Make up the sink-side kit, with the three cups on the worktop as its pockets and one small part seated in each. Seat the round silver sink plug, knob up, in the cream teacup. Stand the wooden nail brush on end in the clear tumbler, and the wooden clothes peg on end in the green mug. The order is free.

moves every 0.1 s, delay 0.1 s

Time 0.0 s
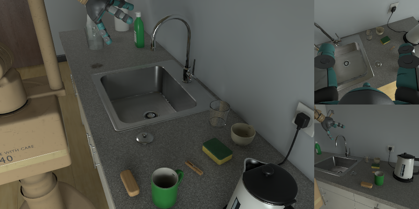C535 R469569470576564505472540413133t500420620i570540620m430540620e321517461

hold
R500502498497498500500t500504500i497498500m503498500
R500506495493495501500t500507500i494496500m506496500
R501511490487491502500t500510500i491495500m509495500
R501517486481487503500t500511499i491495499m509495499
R501521482476483504500t500511499i491495499m509495499
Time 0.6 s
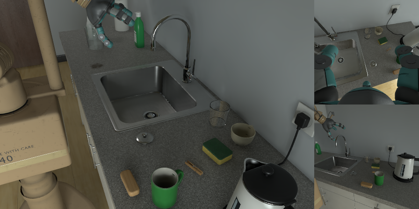C535 R469574466574567502483522404119t500430620i561535620m439535620e323516462

R501523480473480505500t500511499i491495499m509495499
R501524479472479506500t500511500i491495500m509495500
R501524479473478506500t500511500i490494500m510494500
R501525479473478506500t500512500i489494500m511494500
R501525478473478507500t500512500i490494500m510494500
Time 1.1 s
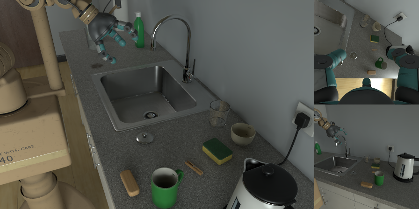C535 R470587455568573495523473407088t500446619i548527620m452527620e332513464

R501524479474477508500t500512500i490494500m510494500
R501524479475477509500t500512500i490494500m510494500
R501525479475476509500t500503500i496498500m504498500
R501525479475476509500t500506498i491495497m509495497
R501524479476476510500t500501500i499499500m501499500
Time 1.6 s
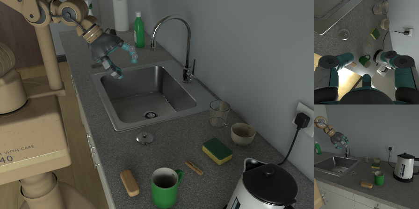C535 R471602442559579486566442453060t500460619i535520619m465520619e345511464

R501524479476476511500t500504500i497498500m503498500
R501524479477475511500t500504500i495497499m506497499
R501524479478475511500t500512496i483490493m517490493
R501524479478475512500t500500501i499499501m501499501
R501525479478475513500t500503499i496498499m504498499
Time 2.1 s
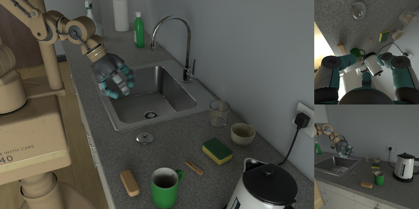C535 R471614432552583478585449508041t500468617i526515616m474515616e360510461

R501524479479474513500t500495502i507504503m493504503
R501524479480474514500
R501524479481474514500
R502524480481474515500
R501524479481474515500
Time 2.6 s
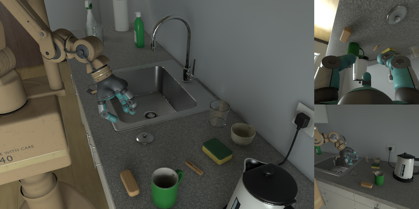C535 R472628420543585470576484563053t500463619i532519619m468518619e378513456

R501525479482474516500
R501525479483474517500
R501524479483474517500
R501524480484474517500
R501524480485473518500
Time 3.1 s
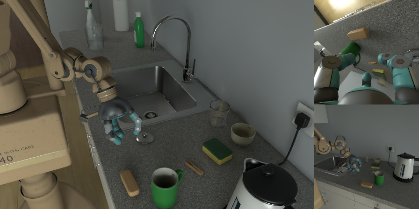C535 R473642409534586462535526590054t500463619i533519619m468519619e394520450

R501525479485473519500
R501525479486474519500
R501523481487475518500
R501520482488477517500
R500516485491482514500
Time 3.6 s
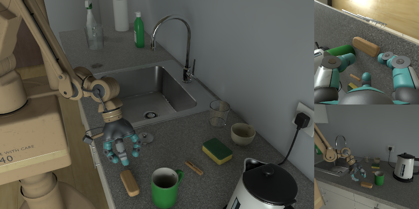C535 R473655398525585454478551583054t500463619i533519619m468519619e408530443

R500511491495488510500
R500506495497494505500
hold
hold
R500499501500500500500
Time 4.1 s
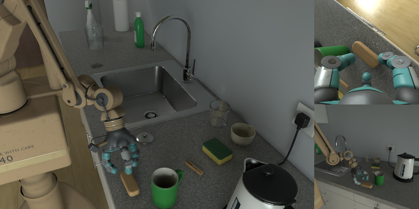C535 R473658395522585452464553577054t500463619i533519619m468519619e411533441

hold
R500501500
R501505498
R502510497
R502513497
R501514498t500501500i499499500m501499500
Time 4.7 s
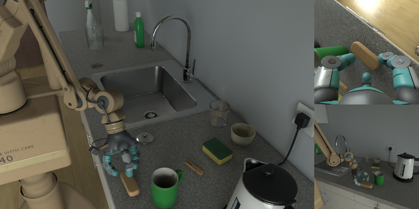C535 R474662394522585452464553577054t500463619i533519619m468519619e414536439

R500512498t500504500i496498500m504498500
R500510498
Rt500504500i496498500m504498500
R500501500t500504500i496498500m504498500
Rt500504500i496498500m504498500
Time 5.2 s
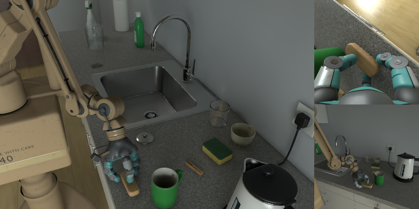C535 R474666393522585452464553577045t500468619i529517619m471516619e417539438

Rt500504500i496498500m504498500
Rt500504500i499500500m501500500
Rt500504500i501500500m499500500
Rt500504500
Rt500505500
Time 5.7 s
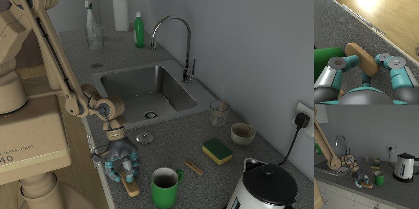C535 R474666393522585452464553577040t500473619i528516620m472516620e417539438

Rt500505500
Rt500505500
Rt500505500
Rt500502499i497498499m503498499
Rt500503497i494496497m506496497
hold
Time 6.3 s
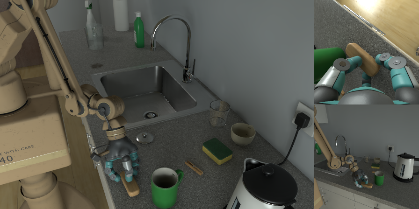C535 R474666393522585452464553577036t500478620i527516619m473516619e417539438

R500499500t500504498i494496498m506496498
R500495500i494496498m506496498
R500489500t500503499i493496497m507496497
R500484501t500503499i492496496m508495496
R500479502t500503498i491495495m509495495
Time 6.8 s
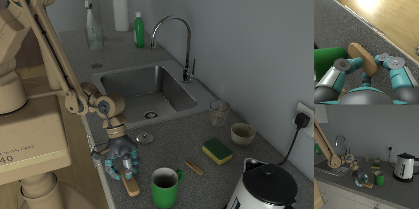C535 R474662394522585452464553577031t500482617i526515620m474515620e414536439

R502471503
R503467503t500502498i490494494m510494494
R502472503
R501481502
R501491501
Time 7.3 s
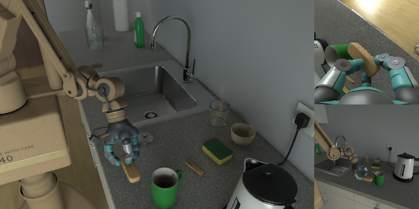C535 R476648395522585452464553577029t500485615i526515619m474515619e404527444

R500497500
hold
hold
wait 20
R500490500501501499500
R502480502503502498500
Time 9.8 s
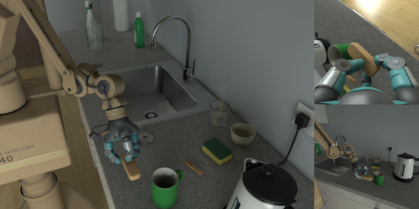C535 R476647395522585452464553577029t500485615i526515619m474515619e403526444

R507471507505505496500
R515467513508509494500
R525473521510511493500
R531483527511512492500
R535490530511512492500
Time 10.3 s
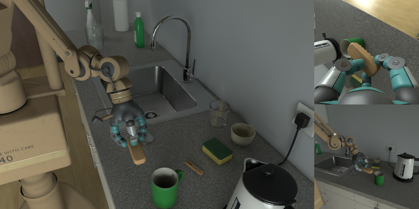C535 R484633402524589461481544588029t500485615i526515619m474515619e396521449

R536492531512513493500
R537493532512513493500
R537494532512512493500
R537495532513513494500
R536494531513513495500
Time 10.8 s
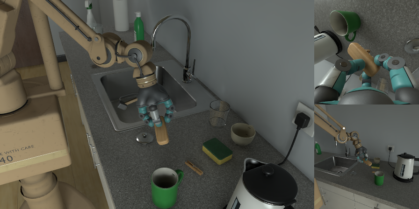C535 R504629419528593474508524597029t500485615i526515619m474515619e403525452

R537494531513513495500
R537494531513513495500
R536494531512513496500
R536494531512513496500
R536494532513513496500
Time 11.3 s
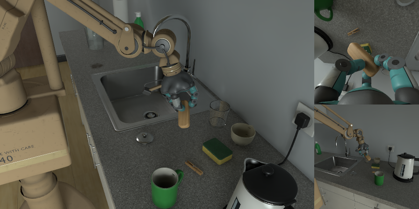C535 R524626436530595489533500594029t500485615i526515619m474515619e413531455

R537494531514513497500
R537494531513513497500
R537495531513513498500
R537494532513513498500
R537494531514513498500
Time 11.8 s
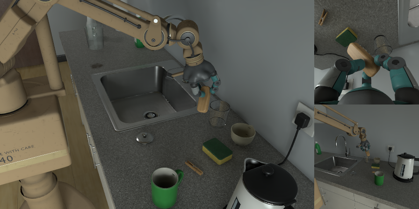C535 R544623453533594504555477580029t500485615i526515619m474515619e424542458

R537494531514513499500
R536496530514513500500
R532502527513513500500
R526510522513512500500
R516514513510509500500
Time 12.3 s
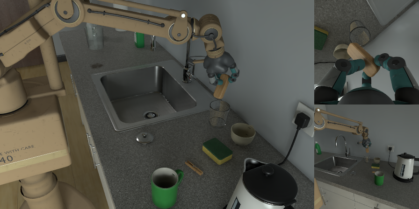C535 R562622469535592518573461556029t500485615i526515619m474515619e436560461

R507515505506506500500
R502510501503503499500
hold
R499500499
hold
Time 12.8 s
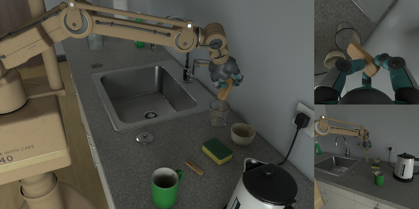C535 R566627472537590523576456547029t500485615i526515619m474515619e437563461

hold
hold
hold
R499498500
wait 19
R498508499
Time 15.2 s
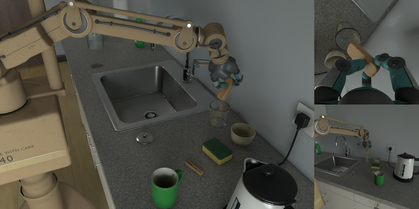C535 R566627472537590523576456547029t500485615i526515619m474515619e437563461

R496516497t500499501i492495496m508495496
R494522496t500498502i493496497m507496497
R491525495i494496497m506496497
R489523494499500502500t500498501i494497497m506497497
R488519493497500505500t500498501
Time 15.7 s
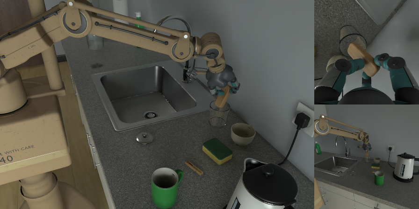C535 R562637470537590523576456547030t500483617i526515619m474515620e437563460

R488512493494500510500i495497498m505497498
R490508494492500514500
R493509496491500514500
R497513498492500512500i495497498
R498514499494500510500
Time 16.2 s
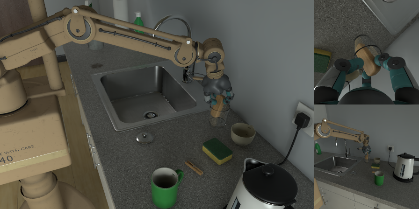C535 R558644467519598511583478551032t500482617i526515620m474515620e441573462

R498512499495500508500m505497498
R499506500497500505500i495497498
hold
R500501500t500499501
hold
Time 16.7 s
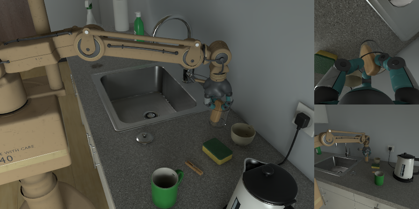C535 R557648466508599506585490552031t500483617i526515620m474515620e444584463

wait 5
R500500500
R500499500t500495502i497498498m503498498
R500498500t500487503i501501499m499501499
Rt500484502i505503499m495503499
R500498500t500483502i505503500m495503500
R500497500i505503500m495503500
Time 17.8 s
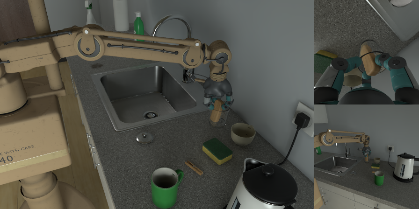C535 R557648466509599506585490552042t500471619i529516619m471516619e444584463

R499497501i503502500m497502500
R499496500
R499493500
R499489500
R498485500
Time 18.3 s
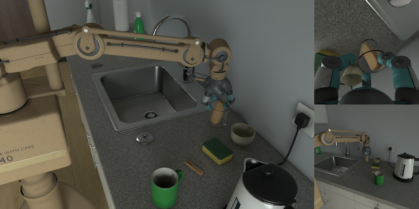C535 R557645466509599506585490552054t500463620i532519619m468519619e444582463

R497482500
R497484500
R498489500
R500494500
hold
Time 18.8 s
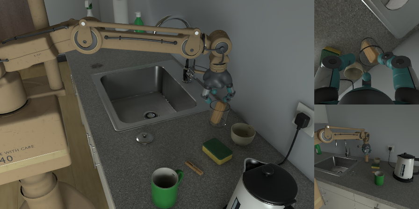C535 R556638466509599506585490552054t500463620i532519619m468519619e443578463

hold
hold
R492501498498496499500t500504500i498499500m503499500
R483502496495491499500t500505500i495497500m506497500
R471503492492485498500t500505500i492495500m504498500
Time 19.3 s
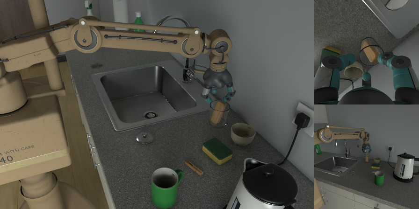C535 R554639466509599504582490556052t500465620i532518619m468518619e440569463

R462506490489481498500t500506500i496498500m504498500
R456507488487478499500t500505500i496498500m504498500
R454507487486476500500i497498500m504498500
R453508486486475501500t500502499i496498499m503498499
R452508486485476503500t500506497i492495496m507496496
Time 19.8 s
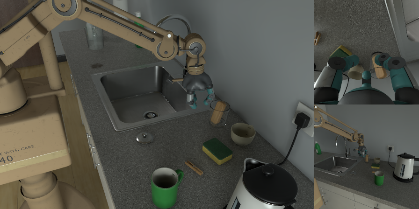C535 R533642460514598487554503584038t500472620i526515620m474515620e426545465

R452508486485476504500t500501500i499500500m501500500
R453508486485476504500t500499501m500500501
R453508486484476505500
R453509487484477506500
R453509487484477507500
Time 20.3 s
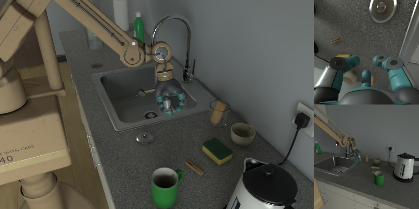C535 R507647452518593467512531594034t500472620i524514619m476514619e415533466

R455510487484478508500
R462515489484480509500
R472520492486482509500
R486520495490487507500
R495516498494493504500
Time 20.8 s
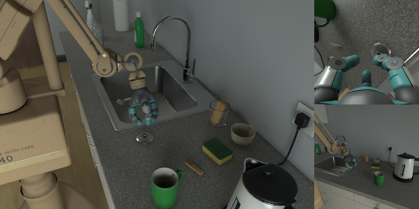C535 R487655446522584451472554580035t500472620i524514619m476514620e416534468

R499509500497497502500
hold
R500500500
hold
hold
hold
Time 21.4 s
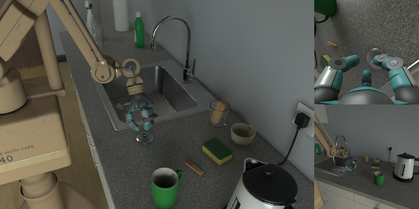C535 R486658446522583449468556576035t500472620i524514619m476514620e418536469

R500506499
R501512498
R501515498
R501515498t500502500i499499500m501499500
R500512499t500506500i496498500m504498500
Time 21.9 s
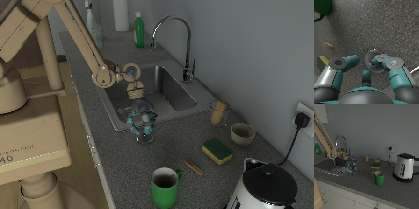C535 R487664445522583449468556576035t500472620i524514619m476514620e422540469

R500510500
Rt500506500i496498500m504497500
R500502500t500506499i496497500m505497500
R499500500t500506500i495497503m506497503
Rt500506500i494497503m506497503
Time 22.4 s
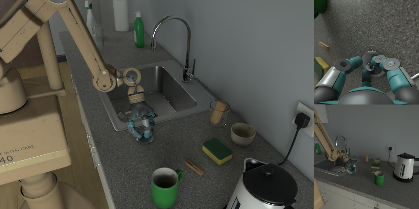C535 R487667445522583449468556576022t500481620i519511621m481511621e424542469

Rt500505500m503498501
Rt500506500i500500497m499500497
Rt500506500
Rt500506499m500500496
Rt500503498i498499498m504498498
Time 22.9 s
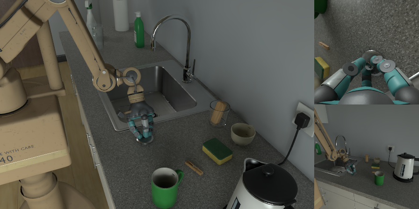C535 R487667445522583449468556576017t500488620i519511621m480511621e424542469

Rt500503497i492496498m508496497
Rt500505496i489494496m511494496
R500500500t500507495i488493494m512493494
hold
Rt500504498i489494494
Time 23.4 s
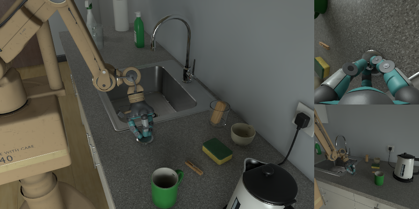C535 R487667446522583449468556576012t500492617i517510622m482510622e424542469

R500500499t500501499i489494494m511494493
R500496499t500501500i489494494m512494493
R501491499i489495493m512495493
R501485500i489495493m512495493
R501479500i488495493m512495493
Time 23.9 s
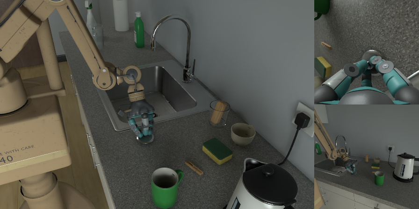C535 R487663445521583449468556576007t500493617i514508621m485509621e421539469

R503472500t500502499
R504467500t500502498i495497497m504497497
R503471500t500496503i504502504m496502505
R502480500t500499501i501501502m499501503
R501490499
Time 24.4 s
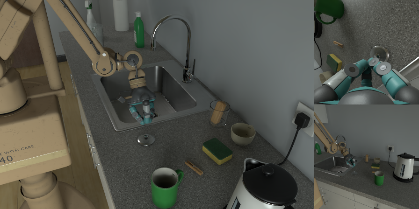C535 R489649445521583449468556577007t500491619i514508622m486508622e412530468

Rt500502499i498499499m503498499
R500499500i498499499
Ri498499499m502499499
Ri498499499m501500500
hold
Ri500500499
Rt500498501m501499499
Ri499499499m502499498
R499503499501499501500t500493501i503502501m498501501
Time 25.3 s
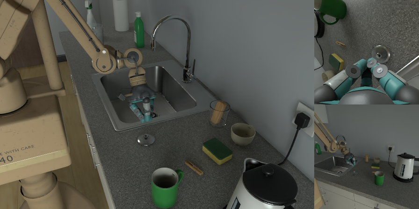C535 R489648445522583449468556576001t500491619i510506620m490506620e411530468

R499508498504496502500t500491500i505503502m495503502
R499514497507494504500t500490500i510506500m490506500
R499519497509492505500t500486500i513507499m489506498
R499519497509491504500t500488501i513507499m488507499
R499515497508492503500i510506499m490506499
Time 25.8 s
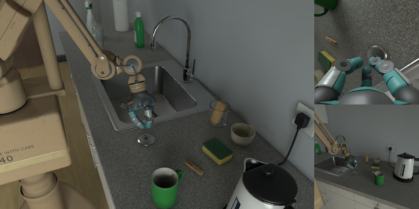C535 R489656444521590462455544578022t500476619i518510619m483510619e414532464

R498509498505495502500
hold
R500500500
hold
hold
hold
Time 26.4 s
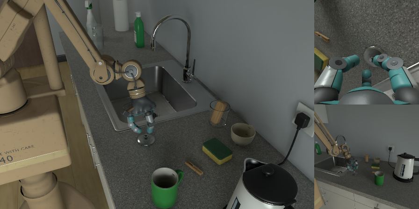C535 R488659443521592467451540578035t500472620i524514619m476514619e415533462

R500506500
R500512499
R501515499
R500515499t500502500i499499500m501499500
R500513499t500506500i496498500m504498500
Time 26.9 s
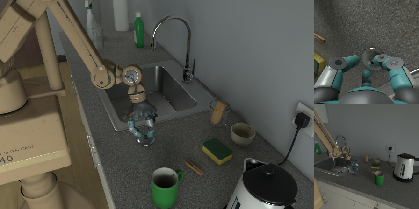C535 R489665443521592466451540578035t500473620i524514619m476514619e420537462

R500510500
R500506500t500506500i496498500m504498500
Rt500506499i495497500m504498500
Rt500506500i495497503m505497503
Rt500506500i494497503m505497503
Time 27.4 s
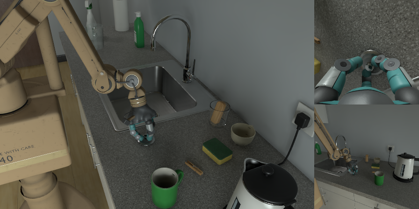C535 R489668443521592466451540578021t500481620i519511621m481511621e422539462

Rt500505500m505497502
Rt500506500i501500497m500500497
Rt500506499
Ri499499497m501499497
Rt500503497i492495498m508495498
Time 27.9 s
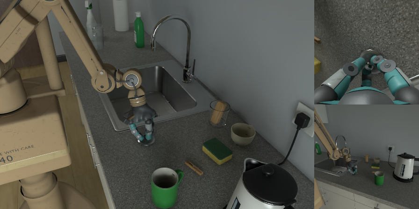C535 R489668443521592467451540578017t500487621i519511621m481511621e422539462

Rt500505496i488493497m512493497
Rt500507494i487493495m513493495
Ri487493493m513493493
Rt500506496i487493493
Rt500505497i487493493
R501502499i487494493
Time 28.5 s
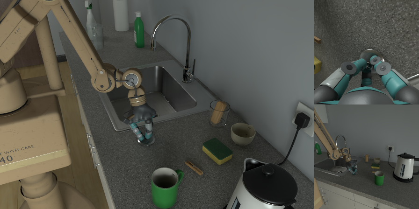C535 R488667443521592467451540578013t500489618i517510624m482510624e421539462

R501498499t500504497m513494492
R501493499i487494493m514494493
R501487499m513492492
R501480500
R503471500
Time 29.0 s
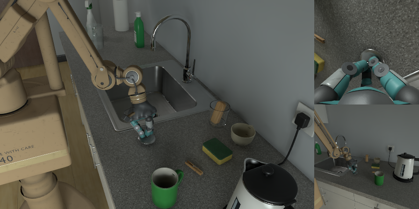C535 R489662443521592467451540578010t500493616i514508622m481511624e417535462

R504466500
R503471500
R502480500500500500500
R501490500
hold
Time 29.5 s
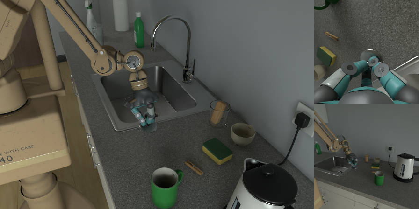C535 R491649443521592467451539578010t500493616i514508622m481511624e409528462

hold
R500500500
hold
hold
R500500500
hold
R500500500
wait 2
R501492500501499500500
R505485500501497500500
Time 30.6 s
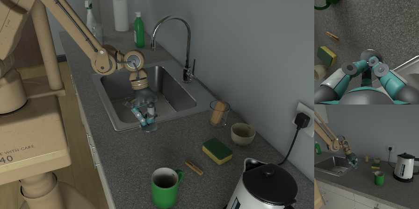C535 R491647443521592468450539578010t500493616i514508622m481511624e408528462

R518485499501494499500
R533489498501492499500
R544495498501490498500
R548498498501489498500
R550500498501488498500
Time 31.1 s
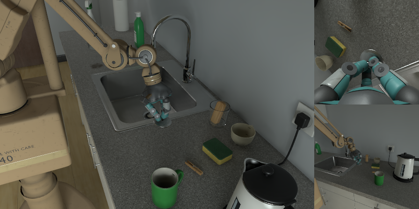C535 R509643442527592473440538570010t500493616i514508622m481511624e413531460

R550501498501488497500
R550501498501489497500
R550500498500489497500
R550500498500489496500
R550501498500489496500
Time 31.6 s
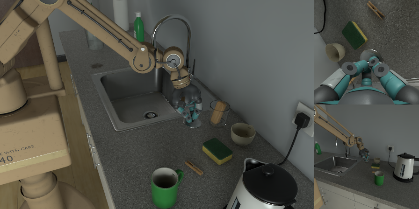C535 R536644441536591480428540556010t500493616i514508622m481511624e425543458

R550501498500489496500
R550501497500488496500
R550501497499488496500
R550500498499489496500
R546501499499490496500
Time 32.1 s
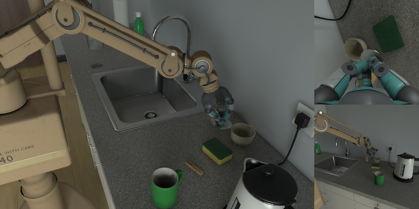C535 R563644440544589488420545540010t500493616i514508622m481511624e437563455

R541501499499491496500
R530500499499493496500
R519500499500496497500
R509500500500498498500
hold
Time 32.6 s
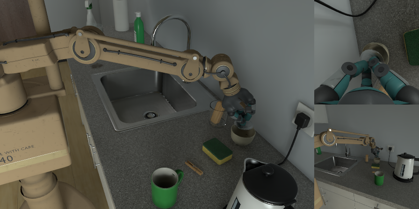C535 R578645439549587492418549531010t500493616i514508622m481511624e444584454

hold
hold
hold
R500506500
R500513500
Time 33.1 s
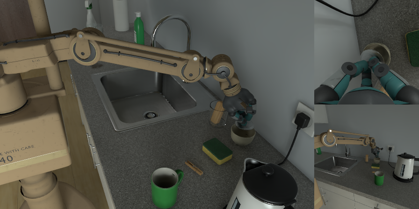C535 R578646439549587492419549531010t500493616i514508622m481511624e444584454

R500518500
R500519500
R499517500
R499514500
R499508500
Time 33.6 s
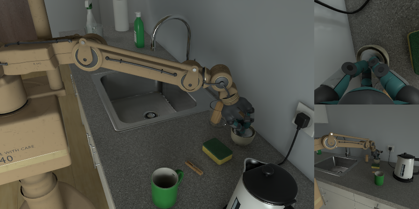C535 R578655439549587492419549531010t500493616i514508622m481511624e444589454

hold
hold
R500499500
hold
hold
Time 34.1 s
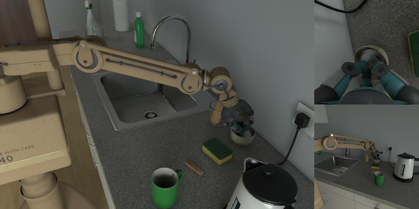C535 R578656439549587492419549531010t500493616i514508622m481511624e445590454

Rm514492492
R499498500t500496502i495497496m510494494
R499497500t500488504i502501498m502499496
Rt500484504i507504498m497502496
R500497500t500485503i510506498m496502496
R500497500t500490501i510506497m496502495
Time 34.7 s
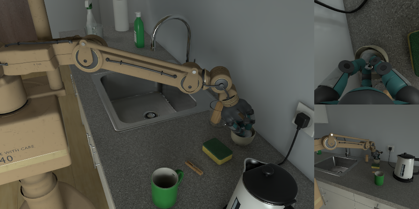C535 R578656439549587492419549531021t500481619i517510622m480512622e445590454

Rt500495500i506503498m497502498
R499498500i502501499m499501500
R500497500
R500495500
R498489500
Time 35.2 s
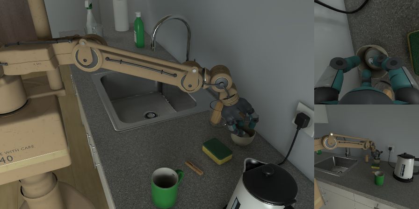C535 R578654439549587492419549531032t500474619i523513619m477513620e444589454

R497482500i499500500
R497480500
R498482500
R499489500
hold
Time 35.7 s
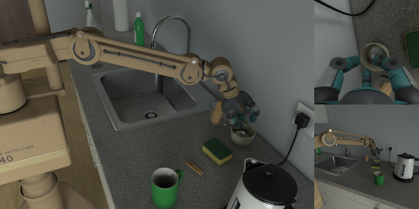C535 R577646439549587492419549531031t500474619i523513619m478513620e443582454

hold
hold
Rt500497501i502501501m498501501
Rt500485505i513508505m487508505
Rt500465506i529516506m470517506
Rt500454500i540523501m459524500
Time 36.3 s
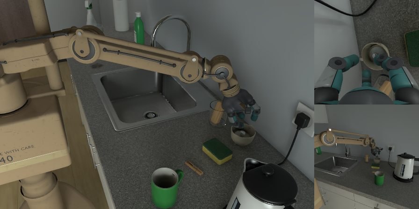C535 R577646439549587492419549531056t500461624i532519624m467519624e443582454

Rt500461496i537521496m463521495
Rt500475494
Rt500488496
hold
hold
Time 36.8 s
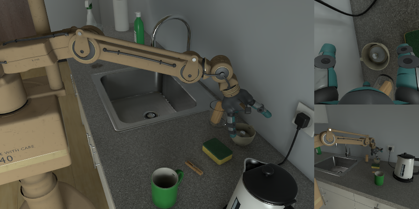C535 R577646439549587492419549531133t500421620i568539620m432539620e443582454

R493498496500503501500t500503500i498499500m502499500
R485496491500505501500t500506500i494497500m506497500
R478495486499507501500t500509500i492495500m509495500
R474495482499509502500t500510499i491495499m509495499
R471497482499510502500t500510499i492495499m509495499
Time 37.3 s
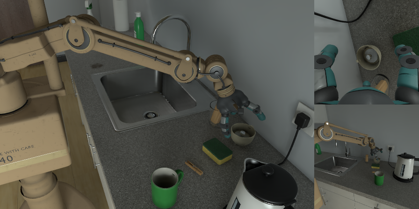C535 R569644434547587487421548539119t500429620i560535620m440535620e439569453

R470499482499510502500t500510499i492495499m509495499
R470500484498510502500t500511500i491495500m509495500
R470502484498510502500t500511500i490494500m510494500
R470505485499509502500t500512500i490494500m511494500
R470506486499508501500t500512500i490494500m511494500
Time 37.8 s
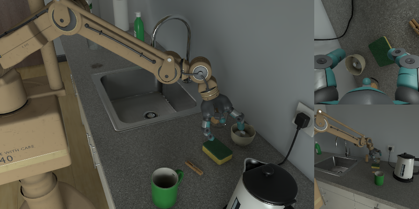C535 R552645425541588477428547551089t500445620i548528620m453527619e433556451

R470507486498508501500t500512497i490494497m510494497
R470508487498508501500t500512494i490494494m510494494
R470510488499508501500t500511492i490494492m510494492
R471511487499508501500t500511492i490494492m510494492
R475512488498507501500t500511495i490494495m510494495
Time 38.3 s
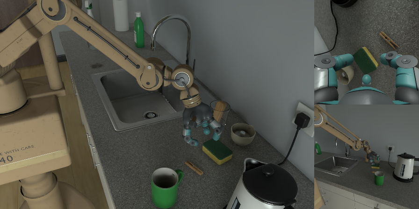C535 R536650418537588469436548560055t500463612i533519613m467519612e428549450

R480513491498506501500t500512497i490494497m510494497
R485513494499505500500t500507499i494496499m506497499
R489512495499503500500t500504497i494496496m506497496
R492512496499502500500t500501500i499499500m501499500
R493512497500503500500t500503500i497498500m503498500
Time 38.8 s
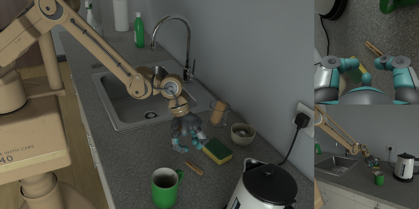C535 R528657414534587464441550564033t500473608i524514609m477513608e428549449

R494512498t500503499i496498498m504498498
R494513498499502501500t500508495i489494492m511494492
R495512498499502501500t500501501i499499501m501499501
R497510498t500501500i498499500m502499500
R498506499500501500500t500497503i503502504m496502504
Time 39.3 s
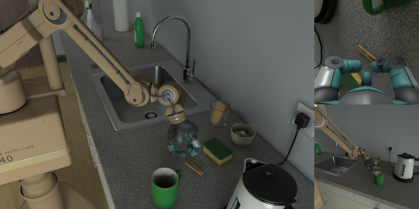C535 R526664413532587462443550566023t500477608i519511607m482511607e430553448

hold
hold
hold
R501504499
R502509498
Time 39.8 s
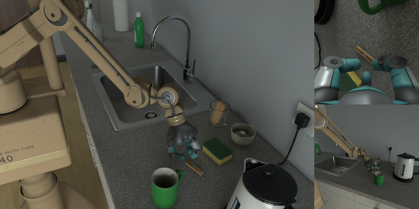C535 R526665412532587462444550566027t500476609i521512609m479512609e431554448

R502513497
R501513498t500501500i499499500m501499500
R500511499t500505500i495497502m504497501
R500509499m505497502
R500505499t500505500i494497502m505497503
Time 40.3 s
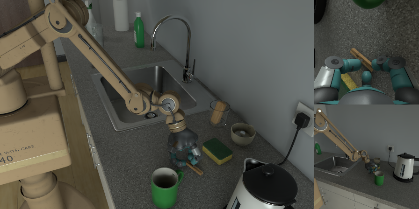C535 R527672411532587462444550566021t500479609i518510611m482511610e434558447

Rt500505500i494497500m506497501
Rt500505500m505497500
Rt500505500i500500501m501500500
Rt500505500
Rt500505500
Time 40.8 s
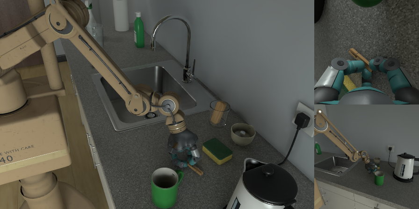C535 R526672412532587462444550566012t500486610i515509613m485509613e434558447

Rt500505500
Rt500504499
Ri499500500
Rt500501499i497498498m503498498
Rt500501498i496497497m504497497
hold
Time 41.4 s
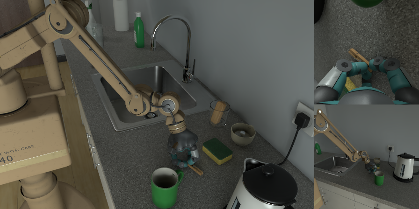C535 R526672411532587462444550566008t500492607i515509613m485509612e434559447

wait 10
R500496500
R500490499
R500485499
R498480499
R497472498
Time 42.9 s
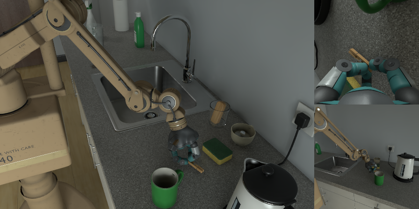C535 R526666411532587462444550566008t500492607i515509613m485509613e431554447

R497466497
R497471497
R498480498
R499490499
hold
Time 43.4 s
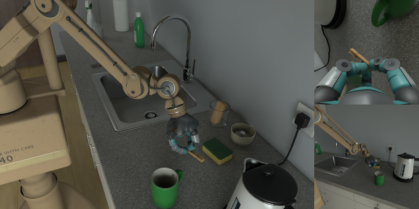C535 R525653410532587462444550566008t500492607i515509613m485509613e426546448

hold
R500500500
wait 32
R495494495503500501500
R490488489507501504500
R484482483511503507500
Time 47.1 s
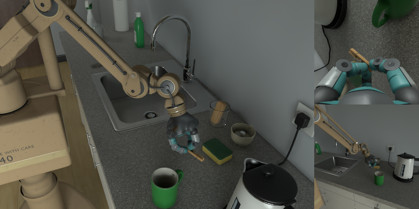C535 R524652409531588464443547568008t500492607i515509613m485509613e424544446

R480479479513503509500
R478477477515503509500
R477476476515504509500
R477475476515504510500
R478476477514503510500
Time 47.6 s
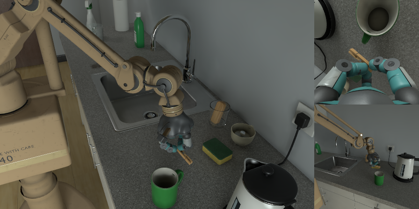C535 R513640397514598487443519580008t500492607i515509613m485509613e417539437

R479477477514503511500
R479480478514504511500
R482488480514504511500
R485497484513503511500
R491507490510503509500
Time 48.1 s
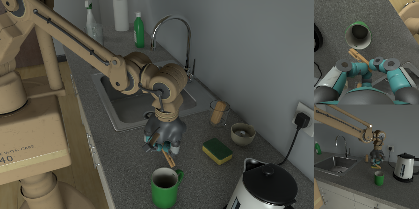C535 R502631386494599513448486584008t500492607i515509613m485509613e417545427

R497512496507502506500
R499509499504501503500
hold
hold
hold
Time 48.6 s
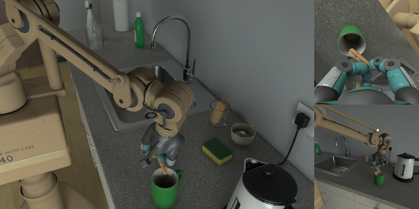C535 R500634384487597522451474583008t500492607i515509613m485509613e419550424

hold
hold
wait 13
R501507498
R503515494
R506521490
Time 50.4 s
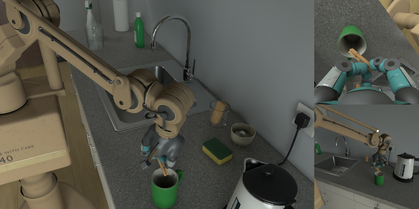C535 R501638383487597522451474583008t500492607i515509613m485509613e420552423

R507522488498500499500
R508516487495500497500
R508508486492500495500
R508502485489500494500
R509499484489500493500
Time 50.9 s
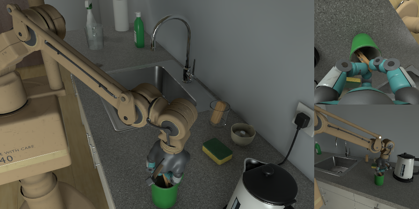C535 R506645375493599512450486586008t500492607i515509613m485509613e422556422

R508498486490500494500
R506499489491500495500
R503499495
hold
R497500505
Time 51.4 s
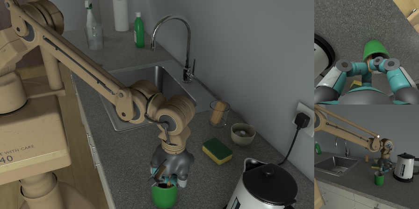C535 R508644370500600500450500586008t500492607i515509613m485509613e422554422

R493501511
R491502515
R490503517
R492506514
R494508510
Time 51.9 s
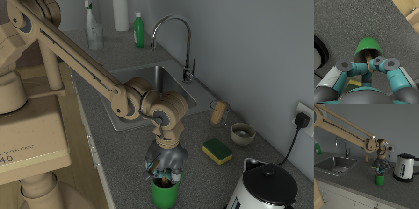C535 R504646377500600500450500586008t500492607i515509613m485509613e420549426

R496509506
R498509502
hold
R500502500
hold
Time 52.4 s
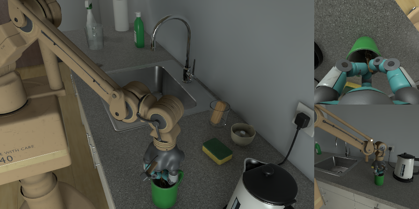C535 R503650379500600500450500586008t500492607i515509613m485509613e420550426

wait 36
R500499500t500498501i497498497m503498497
R500498500t500493502i501500497m500500497
R499498500t500486502i505503497m496503497
R499498500t500486502i507504498m494503498
R500498500t500490501i506504498m494503498
R500498500i504502499
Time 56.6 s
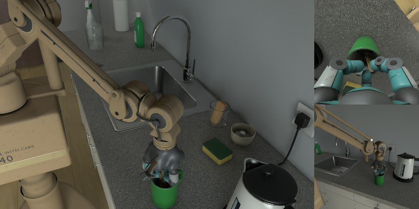C535 R503649379500600500450500586022t500479609i519511610m481511610e420549426

R500497501m498501500
R499496501
R499489500
R499481500499500499500t500498500i501501500m498501500
R494469503497500495500t500494500i504502500m496503500
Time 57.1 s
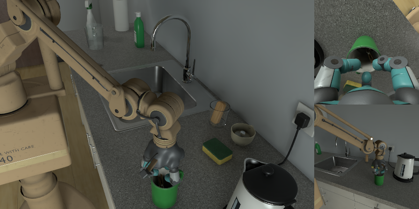C535 R503646379500600500450500586028t500476610i522512609m479512609e418547427

R487462508495500491500t500491500i507504500m493504500
R481462511493500487500t500489502i509505502m491505502
R479468511492500485500t500490503i509505504m491505504
R483476509493500488500t500494503
R488484507495500491500
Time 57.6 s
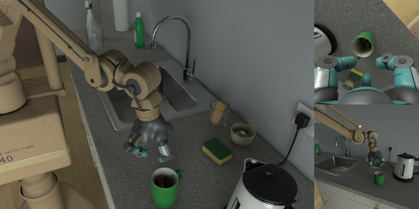C535 R495628383520597489452520585050t500463612i530517611m470518612e401527437

R494492504
hold
R500500500500500500500
hold
hold
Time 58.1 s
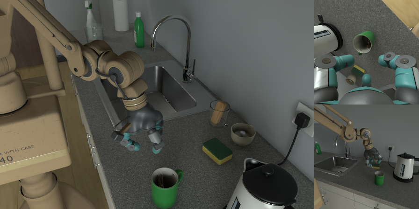C535 R493625385526596486453525584055t500462613i533519613m467519613e398525438

hold
hold
hold
hold
hold
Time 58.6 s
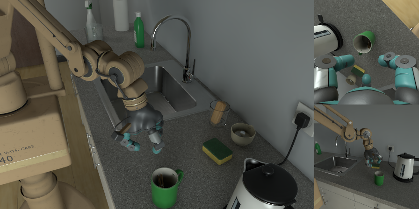C535 R493625385526596486453525584055t500462613i533519613m467519613e398525438

hold
hold
hold
hold
hold
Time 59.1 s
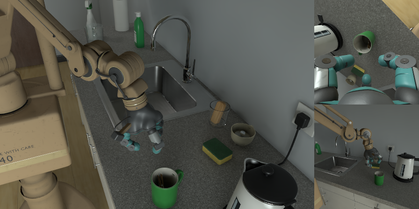C535 R493625385526596486453525584055t500462613i533519613m467519613e398525438

done
